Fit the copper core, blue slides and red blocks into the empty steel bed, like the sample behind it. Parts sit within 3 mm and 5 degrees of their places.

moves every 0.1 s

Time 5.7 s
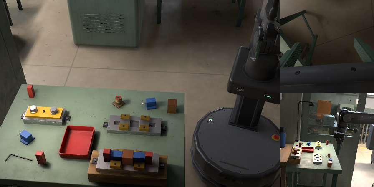C543 R616694501500600500593500464110e641619588

hold
B500498501
B501492503
B501484506
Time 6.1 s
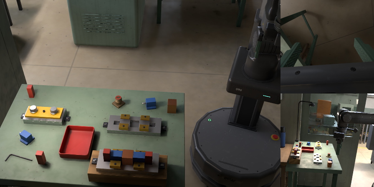C543 R615694501500600500593500464110e640619588

B502476508
B503469511
B504462514
B504456517
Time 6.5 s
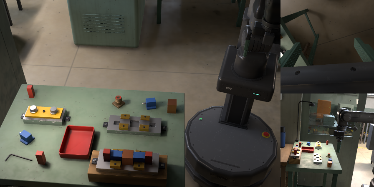C543 R604694504500600500595500468110e628619592

B504450519
B505445521
B506440522
B507436523
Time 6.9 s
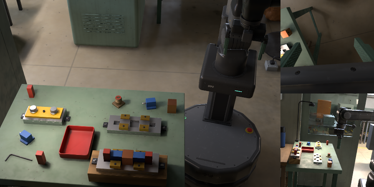C543 R586694508500600500597500474110e605619597

B507433525
B507431526
B507429527
B507428527
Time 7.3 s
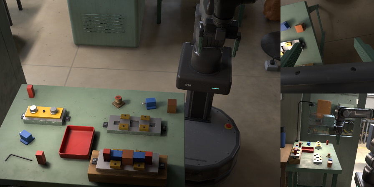C543 R563694511500600500598500482110e576619601

B507429526
B507430526
B507432525
B507435524
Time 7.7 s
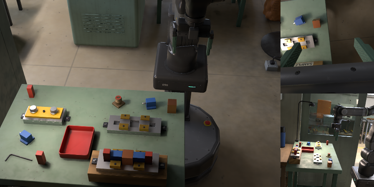C543 R540694512500600500599500490110e546619603

B506439523
B505443522
B505448519
B504454517
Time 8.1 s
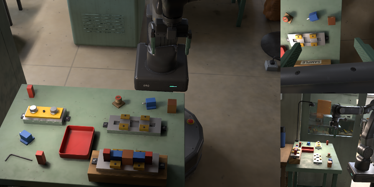C543 R524694512500600500600500495110e521619603

B504461515
B503468512
B502474509
B501482507
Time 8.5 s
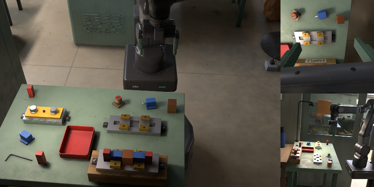C543 R512694511500600500600500499110e506619602

B501490504
hold
hold
hold
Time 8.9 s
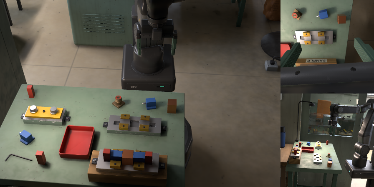C543 R512694511500600500600500500110e504619602

hold
hold
R503511500500500500460
R507523500500500500460
R512537499500501500460
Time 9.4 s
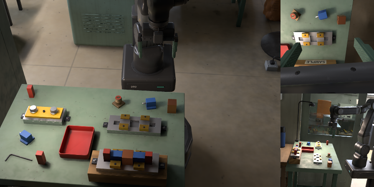C543 R513698511500600500600500500100e504619601

R515548498500502500460
R517554498500502500500
R517554499500502500500
R517554499499503500500
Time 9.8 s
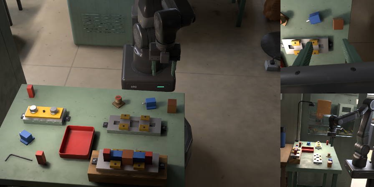C543 R520721511499600501600501497060e507618591

R517554499
R517553499500502499500
R515549499500502499500
R511537500
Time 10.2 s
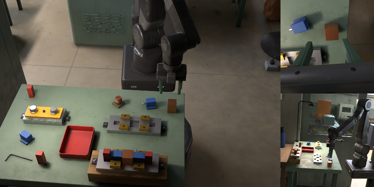C543 R527744510500600501600500493060e515620575

R508524500
R504512500
hold
R499499501
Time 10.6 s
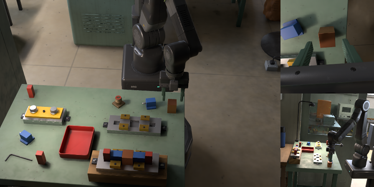C543 R529750510500600500600500493060e518622569

hold
hold
hold
R500510500
R500520501
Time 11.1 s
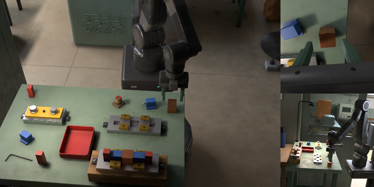C543 R529752510500600500600500493060e519622568

R500523501
R500520500
R500512500
hold
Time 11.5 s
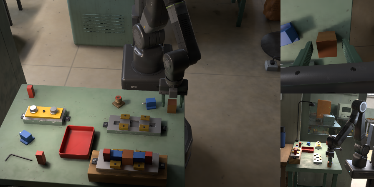C543 R529760510500600500600500493060e522624561

hold
R500499501500500500460
R500499501500500500460
R500499500500500500460
hold
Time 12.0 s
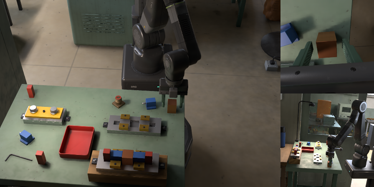C543 R529760510500600500600500493060e522624561

hold
R499500501500500500460
R499500501500500500490
R499500501500500500490
R499500501500500500490
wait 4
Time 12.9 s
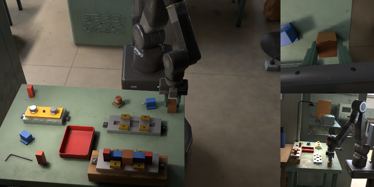C543 R529760510500600500600500493036e522624561

R500486500
R498471499
R490456495
R479451488499501500500
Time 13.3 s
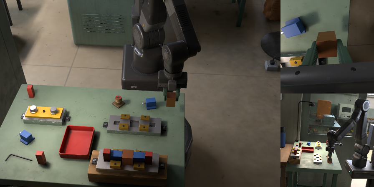C543 R526747509500600500600500493036e517621569

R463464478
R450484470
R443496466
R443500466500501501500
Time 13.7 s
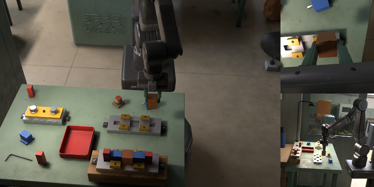C543 R505740496500600500600500492036e511621568

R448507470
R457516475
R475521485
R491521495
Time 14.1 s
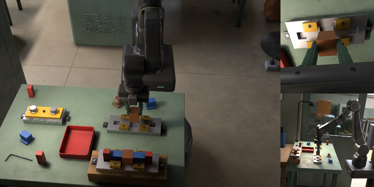C543 R491748487500600500600500491031e507626554

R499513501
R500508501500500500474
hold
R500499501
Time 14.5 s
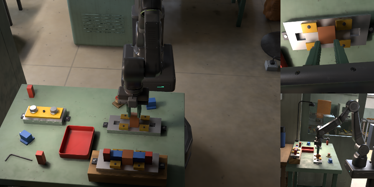C543 R491750487500600500600500491026e507627551

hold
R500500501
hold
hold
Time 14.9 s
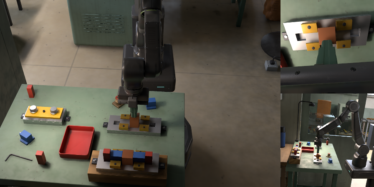C543 R491750487500600500600500491000e507627551

R510499507499500500540
R521498513499500500540
R534498521500500500540
R542498526501499500540
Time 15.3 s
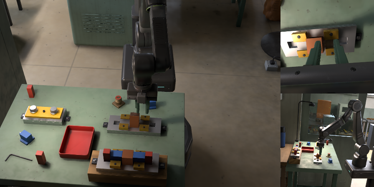C543 R501749493499600500600501492036e510625556

R547497529500499500535
R548497530
R547498530
R543501527
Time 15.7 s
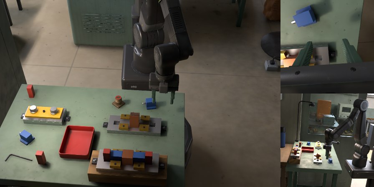C543 R521748506499600499600501492060e515622567

R533503520500499499500
R522504513
R510502507
R503501502
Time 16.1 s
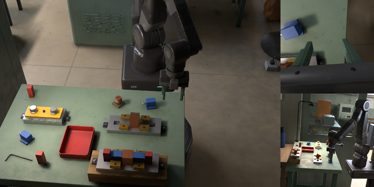C543 R529750511499600499600501493060e518621570

R500500500
hold
R497499500
R487496495497500500500
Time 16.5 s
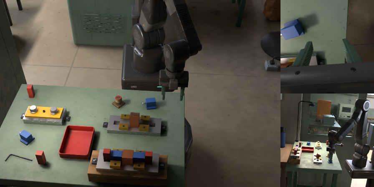C543 R528750510500600499600500493060e518621570

R474493488493501500500
R460492482490501501500
R451493477487500501500
R447495475486500502500
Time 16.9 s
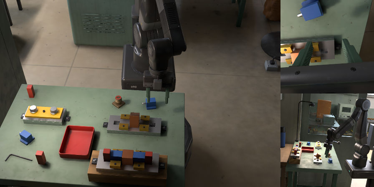C543 R511747501499599483600499492060e512620573

R447498476486501502500
R452502477487501502500
R459504481489501502500
R475503489493500501500
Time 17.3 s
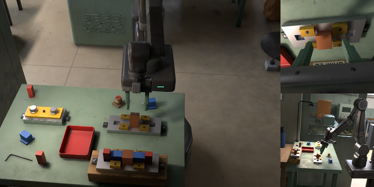C543 R493747493497595468600500491060e508621570

hold
hold
hold
R500500500
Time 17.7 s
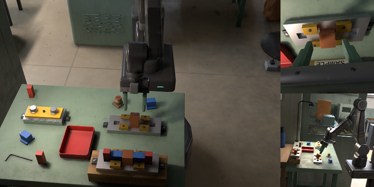C543 R491748492497594466600500492060e507621569

R500501500
R500507497497500501500
R500513494494500501500
R500516492495500500500
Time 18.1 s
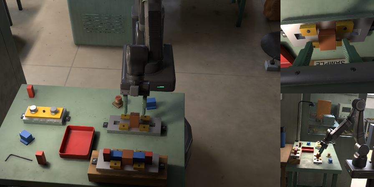C543 R491752490496592461600500492060e507622565

R500516493
R499512495
R499508497
hold
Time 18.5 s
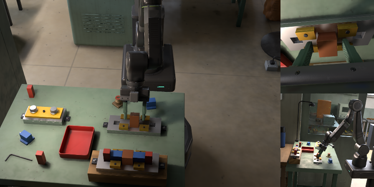C543 R491756488497592460600500492060e507624558

hold
hold
R501500500500500500460
R501500500500500500460
R500500501500500500460
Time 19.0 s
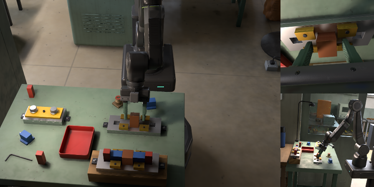C543 R491757488497592460600500492055e507624557

R500499501500500500460
R500499501500500500465
hold
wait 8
R499495501502500500500
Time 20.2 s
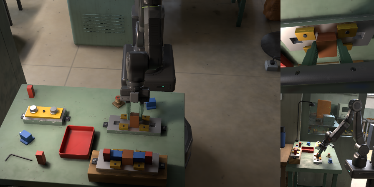C543 R491756488497592461600500492036e507624557

R499491500505500500500
R499488499510500499500
R499488499514500499500
R500489499515500499500
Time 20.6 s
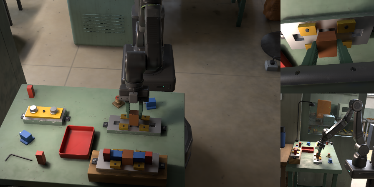C543 R491753488498597477600500492036e507624558

R501489499516500499500
R500491499516500498500
R500494499515500498500
R500497499509500499500
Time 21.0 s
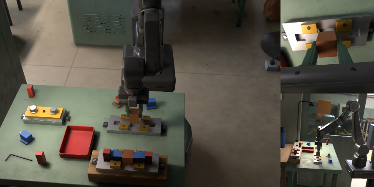C543 R491750487500600499600500492036e507626553

R500498500
hold
hold
hold
hold
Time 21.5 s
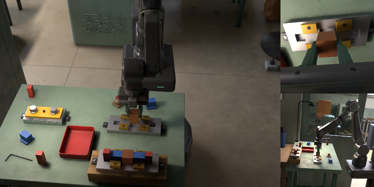C543 R491750487500600500600500492036e507627551

hold
R500499501
hold
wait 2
R501502501
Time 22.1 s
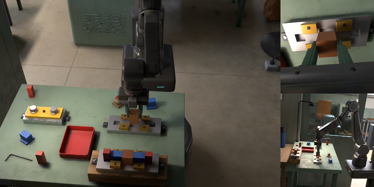C543 R491750487500600500600500492036e507627551

R501506501
R500508501
R500506501
R500504501
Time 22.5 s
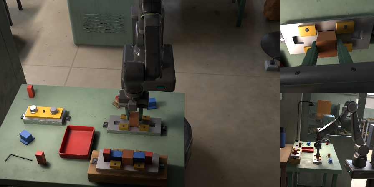C543 R491754487500600500600500492036e507628548

R500504501
R500505501
R500506501
R500504501
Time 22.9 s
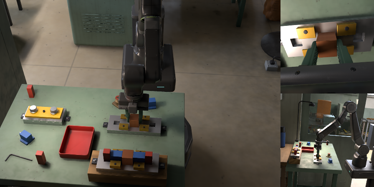C543 R491758487500600500600500492036e507629546

R500501501
R500500501
hold
hold
R500501501500500500513
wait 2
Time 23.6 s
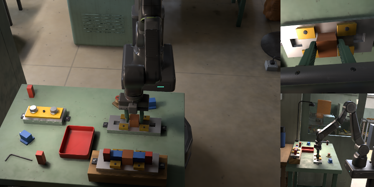C543 R491758487500600500600500492049e507629545

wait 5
R500499501
hold
hold
R500487501
R497476501
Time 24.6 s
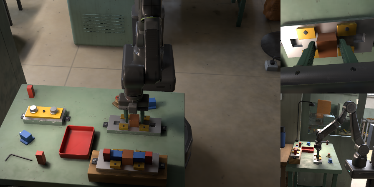C543 R491756487500600500600500492049e507629547

R480473499500497500500
R462479495500494500500
R448489492500489500500
R443497492500483500500
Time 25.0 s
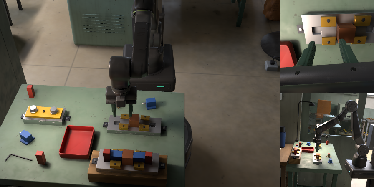C543 R477747485500600500600500501049e501628550

R441501492500481501500
R440501492500480501500
R440501492500480501500
R441500492500480501500
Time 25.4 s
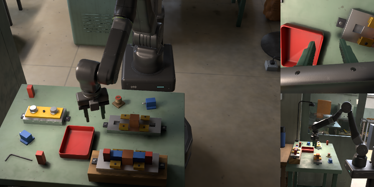C543 R451748481500600500595500530049e489632543

R442500492500480501500
R441501492500481500500
R441501493499481500500
R441500493499480501500
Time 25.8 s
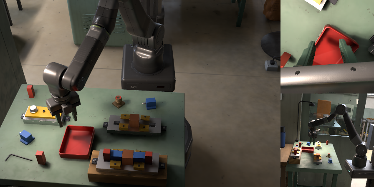C543 R425749477501600500583499556049e475640536

R442500492500480501500
R442500492500481501500
R444500493500483501500
R448500494500485501500
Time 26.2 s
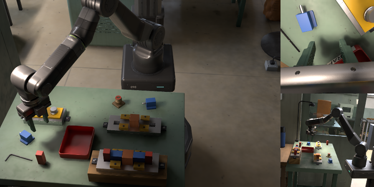C543 R399749473500600500564499577049e461651530

R460500495499491501500
R474500496499496501500
R488498498
R497499500500500500500
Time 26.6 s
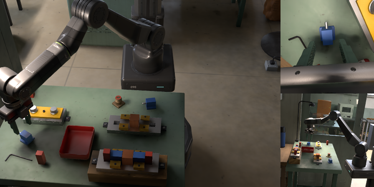C543 R387749471500600500557500582049e453659527

hold
hold
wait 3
R502498501
hold
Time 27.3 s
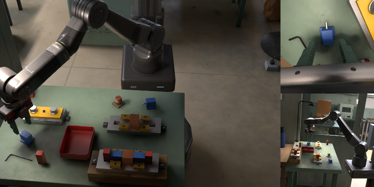C543 R387749471500600500557500582049e453659528

hold
hold
R501512501
R502526501
R502531501
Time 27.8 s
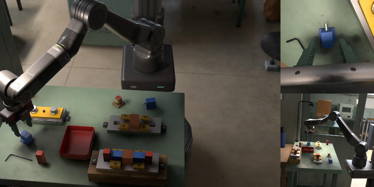C543 R387755471500600500557500582049e453660526

R502525501
R501514501
hold
hold
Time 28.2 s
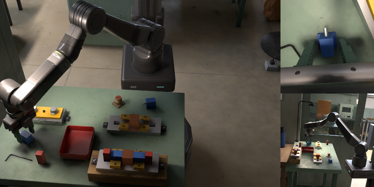C543 R387762471500600500557500582049e451663525

R501498501500500500460
R501499501500500500460
R501499501500500500460
hold
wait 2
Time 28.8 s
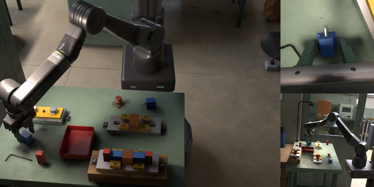C543 R387762471500600500557500582044e451663525

hold
R501499501500500500467
hold
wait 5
R501486500
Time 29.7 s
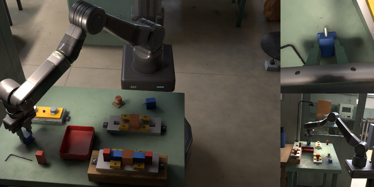C543 R387762471501600501557499582026e451663525

R502473501500502500500
R508458502499512501500
R516452504499524501500
R530462507500534500500
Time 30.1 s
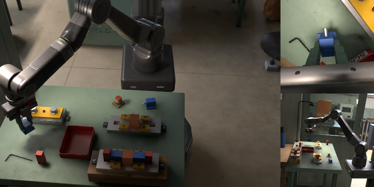C543 R392745472499600500575501566026e456655529

R542480509500540499500
R548493510500543500500
R550497511500544500500
R550498511500544499500
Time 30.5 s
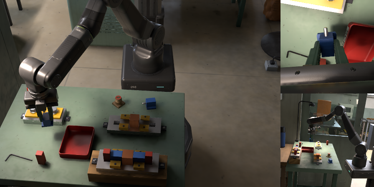C543 R412743476499600500600501508026e469643535

R549498511500544499500
R549498511500544499500
R550498511500544500500
R550498511500544500500
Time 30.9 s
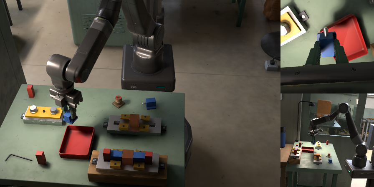C543 R430743480500600500588500452026e480635542

R549498511500545499500
R549498511500545499500
R549498511500544500500
R550498511500544500500
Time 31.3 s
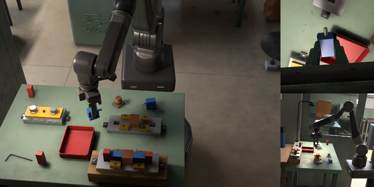C543 R454743485499600500532500405026e491629549

R549501511500542499500
R540514510500531499500
R529527508500519500500
R516529504500509500500
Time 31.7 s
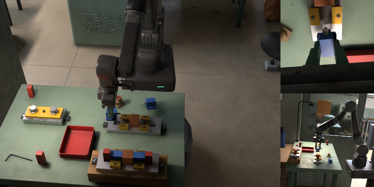C543 R470751489500600500493500400026e498627550

R506522501
R500511501
hold
hold
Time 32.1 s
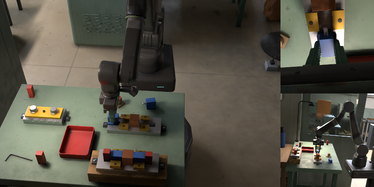C543 R470755489500600500492500400026e498629546

hold
R500498501500501500500
hold
R501500501
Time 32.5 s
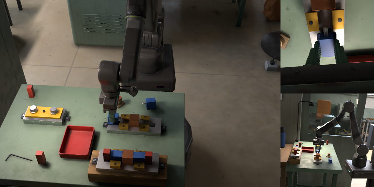C543 R470755489500600500491500400026e498629546

R501503500
R501504500500499500500
R501502501
R503499501
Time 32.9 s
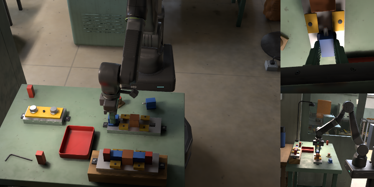C543 R470757489500600500492500400026e497630545

R504499501
R505499501
R505499501
R505499501
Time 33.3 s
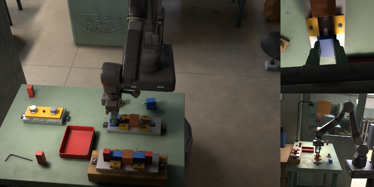C543 R472757489500600500492500400026e498630545

hold
hold
hold
R504498500500500501500
R508498500
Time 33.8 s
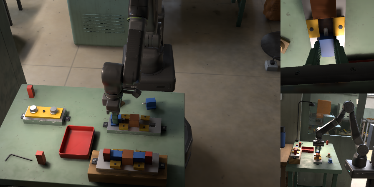C543 R473757489500600500492500400026e499630545

R512498500500500501500
R513498500
R514498499
R512498500
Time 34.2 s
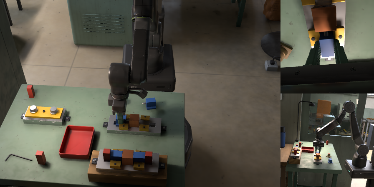C543 R478757488499600500492500400026e502629546

R509498500
R507498500
R505498501
R503498501
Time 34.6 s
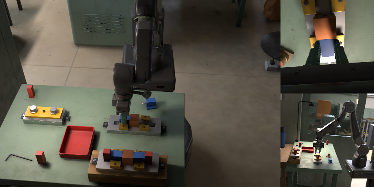C543 R482757488499600500492500400026e503629546

R502498501
hold
hold
R502499501500500500513
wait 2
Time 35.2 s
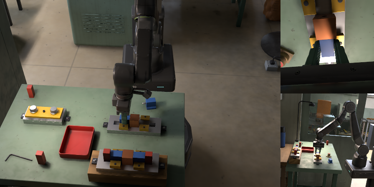C543 R482757488498600500491500400037e503629546

hold
hold
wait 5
R499500501
hold
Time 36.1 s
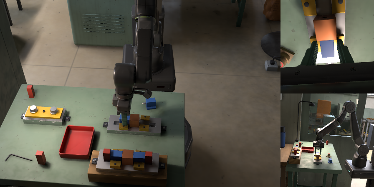C543 R482757488499600500492500400039e503629546

hold
hold
R500488502
R503478504500499500511
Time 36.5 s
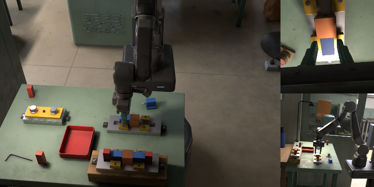C543 R482755488499600501492500400039e503628547

R514477516500497500500
R526483529500494500500
R534491539500491499500
R537499542500489499500
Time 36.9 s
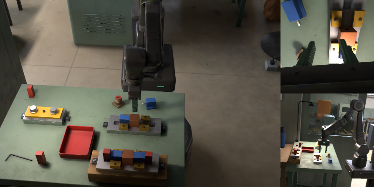C543 R493748501499600500502500400050e507623561

R537502541500489499500
R534502538500490499500
R526502530500493499500
R517502520
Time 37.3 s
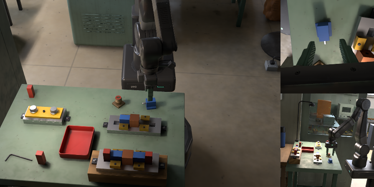C543 R506749516500600500515500401050e510620575

R509501510
hold
hold
hold
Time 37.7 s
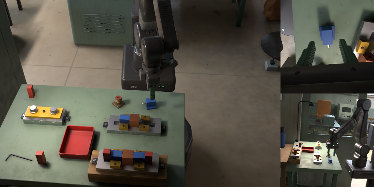C543 R507749517500600500515500401050e510620576

R500500500500499500500
R500502500
R500513500
R500525500
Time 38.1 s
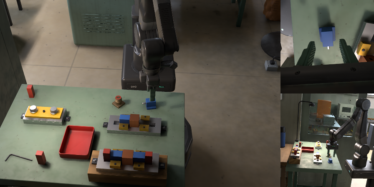C543 R508753517500600500516500401050e511620574

R500529500
R499526500
R499515501
hold
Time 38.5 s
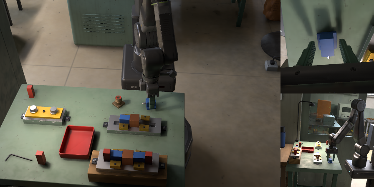C543 R507762517500600500516500401050e513623562

hold
R500499500500501500460
R500500500500501500460
R500500500500500500460
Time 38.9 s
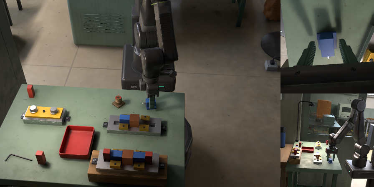C543 R507762517500600500515500401038e514623562

hold
R500499501500500500473
hold
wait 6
R500499499
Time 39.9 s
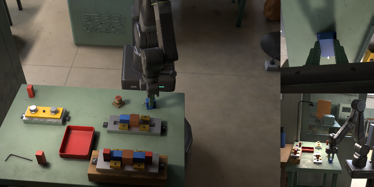C543 R507762517500600500515500401026e514623562

hold
hold
hold
R500488501
R500475500
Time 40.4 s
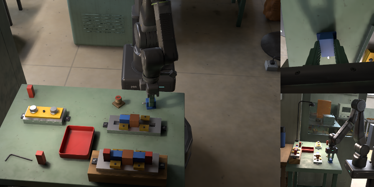C543 R507760517500600500515500401026e513622564

R501461495500503500500
R502454487500506500500
R504464469500509500500
R506480453500510500500
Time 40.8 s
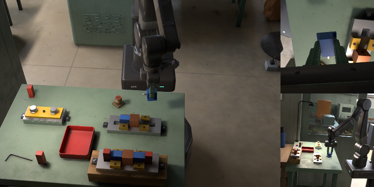C543 R508744510500600500507500400026e510620575

R507494444500510500500
R507502446500509500500
R505517459500507500500
R503528474499505500500
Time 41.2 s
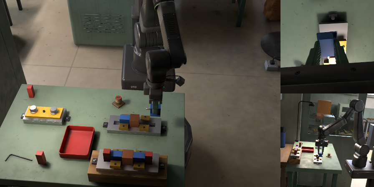C543 R511746488500600501494501400026e514625556

R502528489
R501521498
R500510502
R499502502
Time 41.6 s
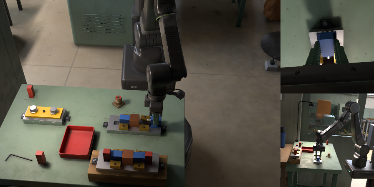C543 R512755485500600500492500400026e516629548

hold
hold
R500502501
R500504501
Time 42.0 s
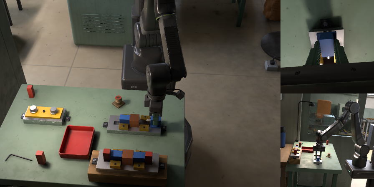C543 R512756485500600500492500400026e516629547

R499503501
hold
R497499502
R495499502
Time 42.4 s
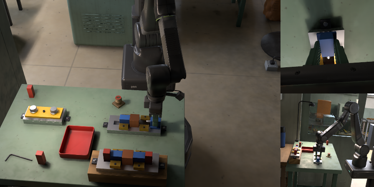C543 R511757485500600500492500400026e516629547

R494499502
R495499501
hold
R499500501
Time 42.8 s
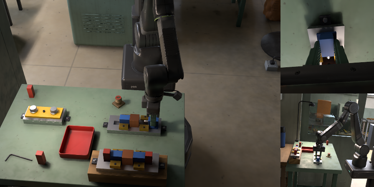C543 R509757485500600500492500400026e515629547

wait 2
R496499502500500501500
R493499502
R489499502500500501500
R486499502
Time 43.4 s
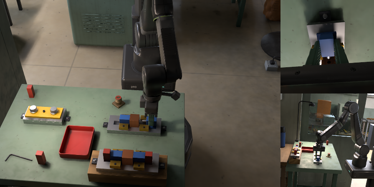C543 R507757486499600500492500400026e514629547

R486499502
R488499502
R490499501500500501500
R492499501
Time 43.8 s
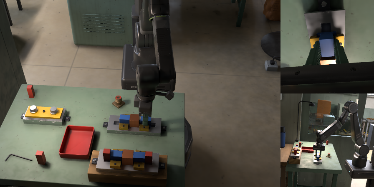C543 R501757486499600500492500400026e512629547

R495499501
R497499501
hold
hold
R499500501500500500513
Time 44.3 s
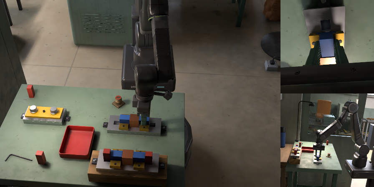C543 R500757486499600500492500400026e511629547

hold
hold
hold
hold
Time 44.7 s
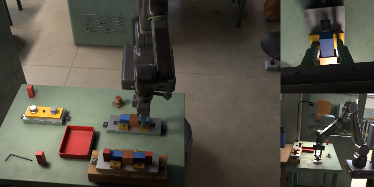C543 R500757486499600500492500400039e511629546

hold
R500499501
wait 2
R499486501
R494474503500501500505
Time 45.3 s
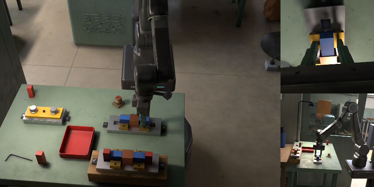C543 R500755486499600500492500400039e511628548

R475475511500504500500
R455484518500509500500
R443493522500516500500
R440498524500521500500
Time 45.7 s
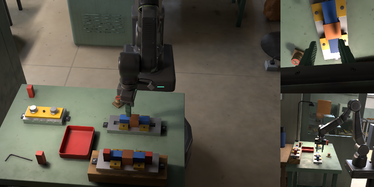C543 R483748493499600500478500402044e504625556

R439500524499524500500
R439501524499525501500
R440502524500525501500
R440501524500525500500
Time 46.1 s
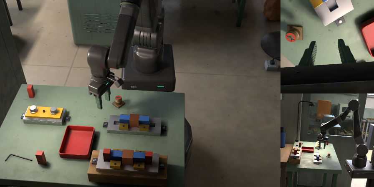C543 R460748501499600500449499414044e494625558

R439501524500525500500
R439501524500525501500
R439501524500524501500
R439501524500524500500
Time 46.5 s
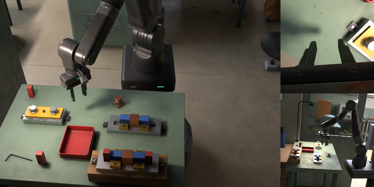C543 R431748513500600500419500441044e482627558

R439501524500525500500
R440501524501525501500
R440501524501525501500
R440501524500524500500
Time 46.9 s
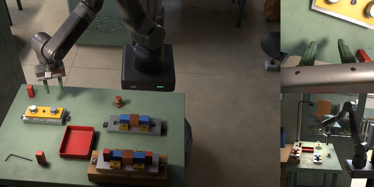C543 R405749523500600500403500475044e468632558

R441501523500522500500
R445501522500518501500
R457500517500511501500
R471500512500505501500
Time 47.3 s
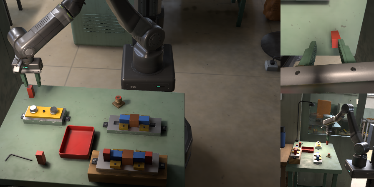C543 R381749532501600500400501501044e453639559

R486499506
hold
hold
hold
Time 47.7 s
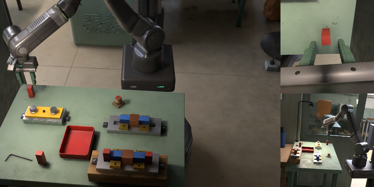C543 R378749533500600500400500502044e451640559

hold
hold
hold
R502500500
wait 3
R501508500
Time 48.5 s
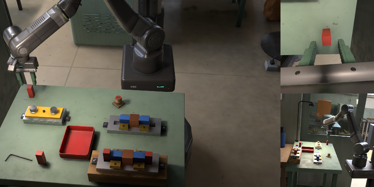C543 R378749533500600500400500502044e451640559

R502518500
R502521500
R501517500
R501509500
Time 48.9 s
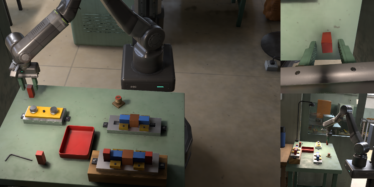C543 R378757533500600500400500502044e448642557

hold
hold
R501499501500500500460
R501499501500500500460
R501499501500500500460
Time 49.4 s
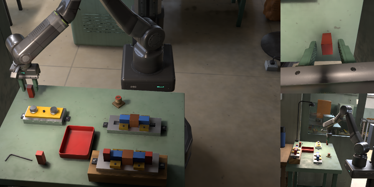C543 R378758533500600500400500502044e448643557

hold
R501500500500500500477
hold
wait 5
R501486500
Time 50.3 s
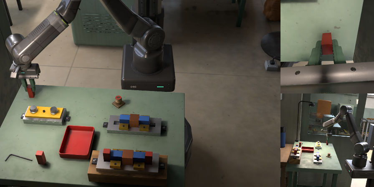C543 R378758533500600500400500502020e448643557

R502471500500499500500
R510456496500493500500
R521452491500487500500
R538465483500480500500
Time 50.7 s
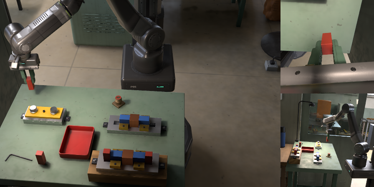C543 R382742531500600500400500492020e457636560

R552484476500475500500
R558496473500473500500
R559498473500473500500
R558499473500472500500
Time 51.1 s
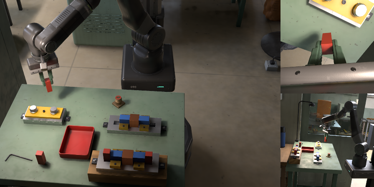C543 R406738520499600500411500455020e472629560

R559499473500472499500
R559499473500473499500
R559499473499473499500
R559499473499473500500
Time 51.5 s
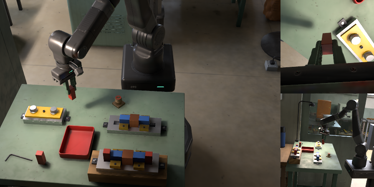C543 R428738510500600501433500426020e485626560

R559499473500473500500
R559499473500472499500
R558499473500473499500
R557499473500477500500
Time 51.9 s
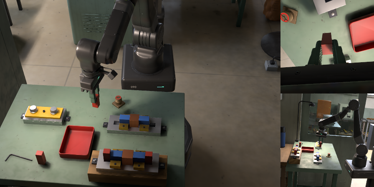C543 R453738498500600500469500405020e495624560

R554501475500481500500
R538508483499489499500
R519513491499496499500
R506510497
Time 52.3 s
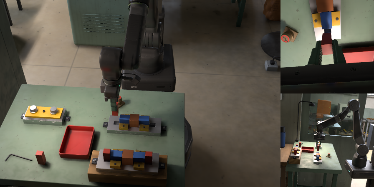C543 R473742489500600500491500400020e500625556

hold
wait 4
R500499501
hold
hold
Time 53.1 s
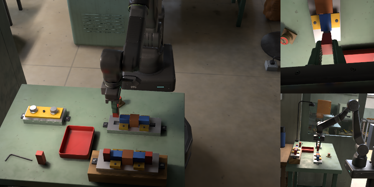C543 R473743489500600500491500400020e500625555

R500503501
R500508501
R500513501
R500517501
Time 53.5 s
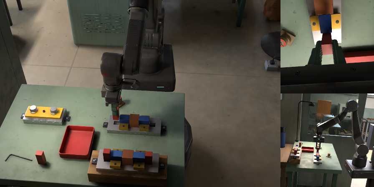C543 R473747489500600500491500400020e500626553

R500516501
R501514501
R501510501
R500507501
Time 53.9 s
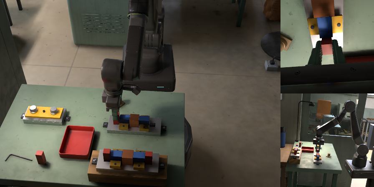C543 R473753489500600500491500400020e499628548

R500506501
R500507501
R500505501
R500502501
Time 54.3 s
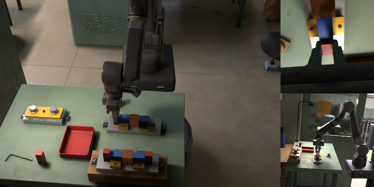C543 R473756489500600500491500400020e499629546

R500500501
hold
hold
R500501501500500500514
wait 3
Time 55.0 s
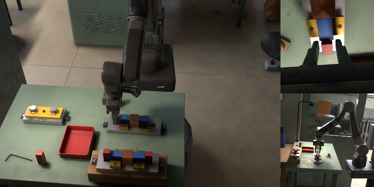C543 R473756489500600500491500400034e499629546

hold
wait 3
R500488500
R496477498500500500511
R481477489
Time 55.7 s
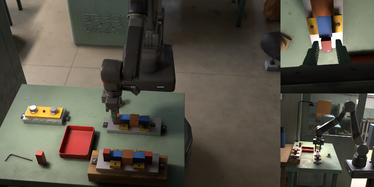C543 R472752488500600500491500400034e499628549

R465485478
R455493470500501500500
R452498468
R452501468500501500500
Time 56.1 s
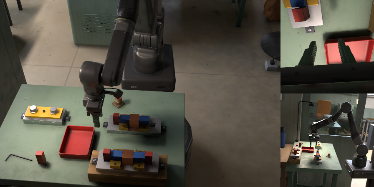C543 R455748476500600500490500400045e491633541

R452502468
R451501468500501501500
R451501469500502501500
R452501469
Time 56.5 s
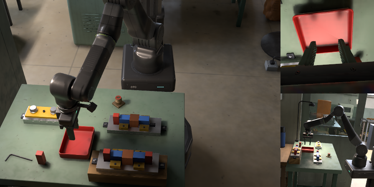C543 R433749462500600501488501401045e479644528

R453501469499501501500
R454500469499501501500
R457500472
R467500479499501500500
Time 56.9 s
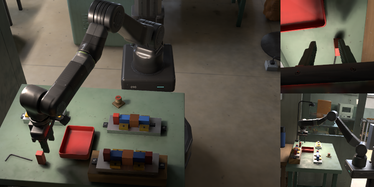C543 R413749449500600501487501401045e467660517

R479500486
R490499493
hold
R501498501
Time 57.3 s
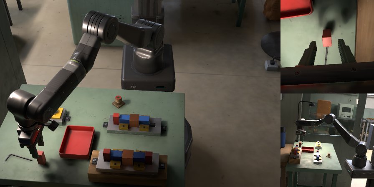C543 R407750444500600500486500401045e463666514

hold
hold
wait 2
R502498501
hold
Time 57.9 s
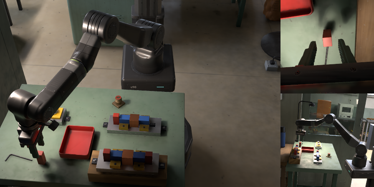C543 R407749445500600500486500401045e464666514

hold
hold
R501509501
R501518500
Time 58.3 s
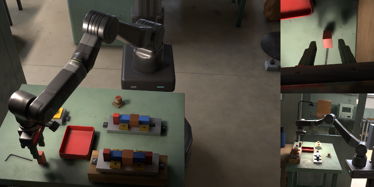C543 R407751445500600500486500401045e464666514

R501521500
R501516501
R501509501
hold
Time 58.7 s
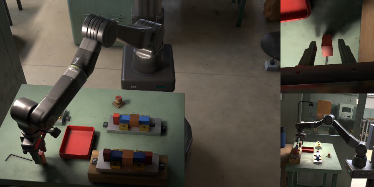C543 R407758444500600500486500401045e463669513

R501499501
R501499501500500500460
R501499501500500500460
R501499501500500500460
R501498501
R501498501500500500460
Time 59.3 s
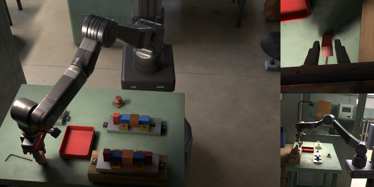C543 R407758444500600500486500401020e463669512

hold
hold
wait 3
R501486501
R502472501
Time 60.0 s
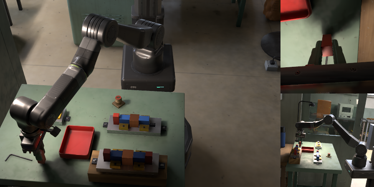C543 R407755444500600500486500401020e463668513

R508458504
R517453508
R534463514500499501500
R549481519
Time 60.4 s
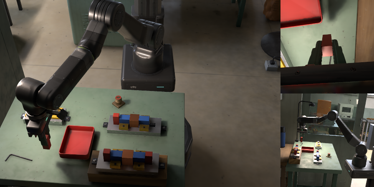C543 R418739449500600500487500401020e469657519

R557493522500499500500
R557497523
R557499524
R557499524501499500500
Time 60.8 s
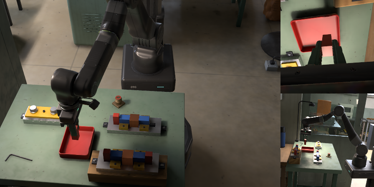C543 R442739458500600500488500401020e483642530

R557498523
R557498523500499499500
R557498524
R557498524500499500500
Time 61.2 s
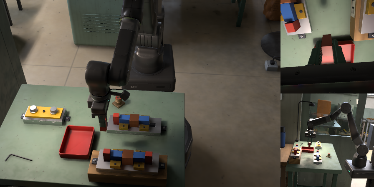C543 R467738468500600500489500401020e495633540

R557499523
R557499523
R556499523500499499500
R556498523
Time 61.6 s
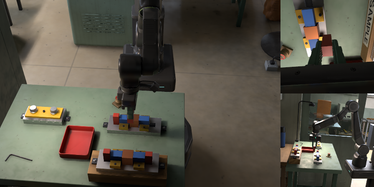C543 R491739478500600500491500400020e506627551

R555499522
R550500520
R533507514
R516513507
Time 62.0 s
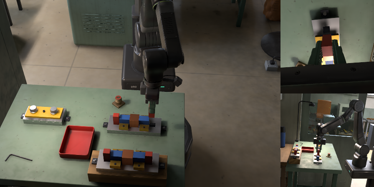C543 R509741485500600500491500400020e512624558

R505511502
hold
R500499501500499500500
hold
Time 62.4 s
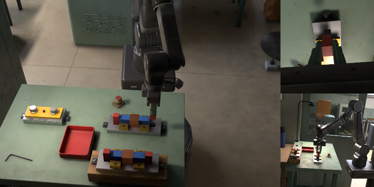C543 R510743486500600500492500400020e513625556

R499498501500500500500
R499499501
hold
R500501500
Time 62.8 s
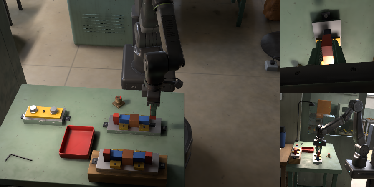C543 R509743486500600500491500400020e513625556

R500503500
R499506501
R499512501
R500517501
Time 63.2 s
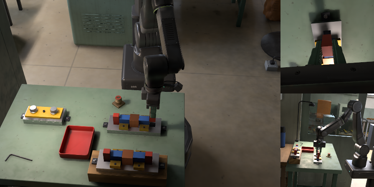C543 R509747485500600500491500400020e513626554

R500517501
R500513501
R500510501
R500507501
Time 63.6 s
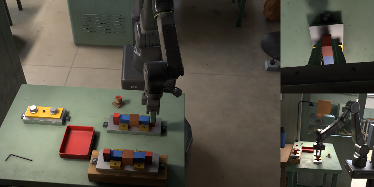C543 R509754485500600500491500400020e514628550

R500506501
R500507501
R500505501
R500502501
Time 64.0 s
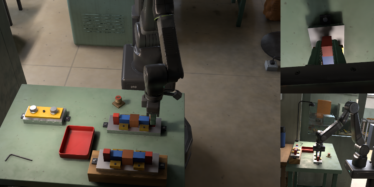C543 R509756485500600500491500400020e515629547

R500500501
hold
hold
R500500501500500500514
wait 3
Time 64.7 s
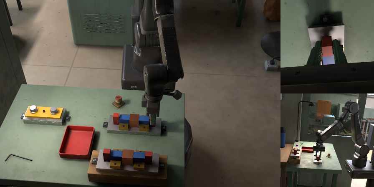C543 R509756486500600500491500400033e515629547

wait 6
R499500501
hold
R499500501
hold
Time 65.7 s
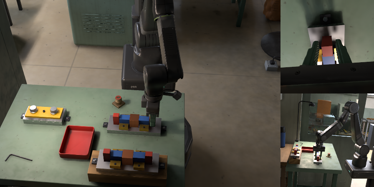C543 R509757486500600500491500400034e515629547

hold
R500487501
R500474501500500500540
R500461503500500500540
R500453506500500500540
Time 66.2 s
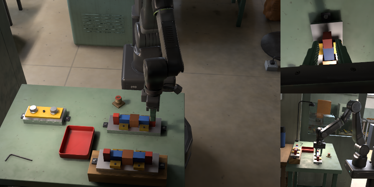C543 R509747486500600500491500400034e513626554

R499451514500500500540
R499454520500500500540
R500465519500500500540
R500477514500500500537
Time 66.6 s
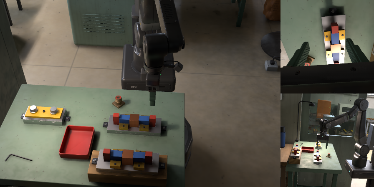C543 R509729492500600500491500400075e510621571

R500489508
hold
hold
hold
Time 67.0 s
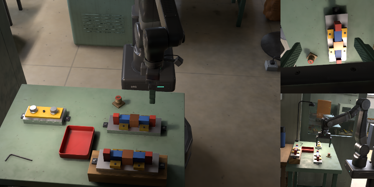C543 R509725494500600500491500400110e510620574

hold
hold
hold
hold
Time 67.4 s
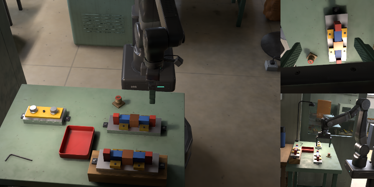C543 R509725494500600500491500400110e510620574

hold
hold
hold
hold
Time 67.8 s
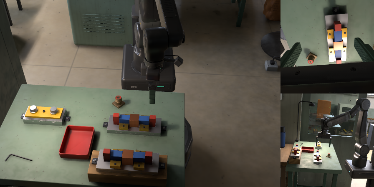C543 R509725494500600500491500400110e510620574

done
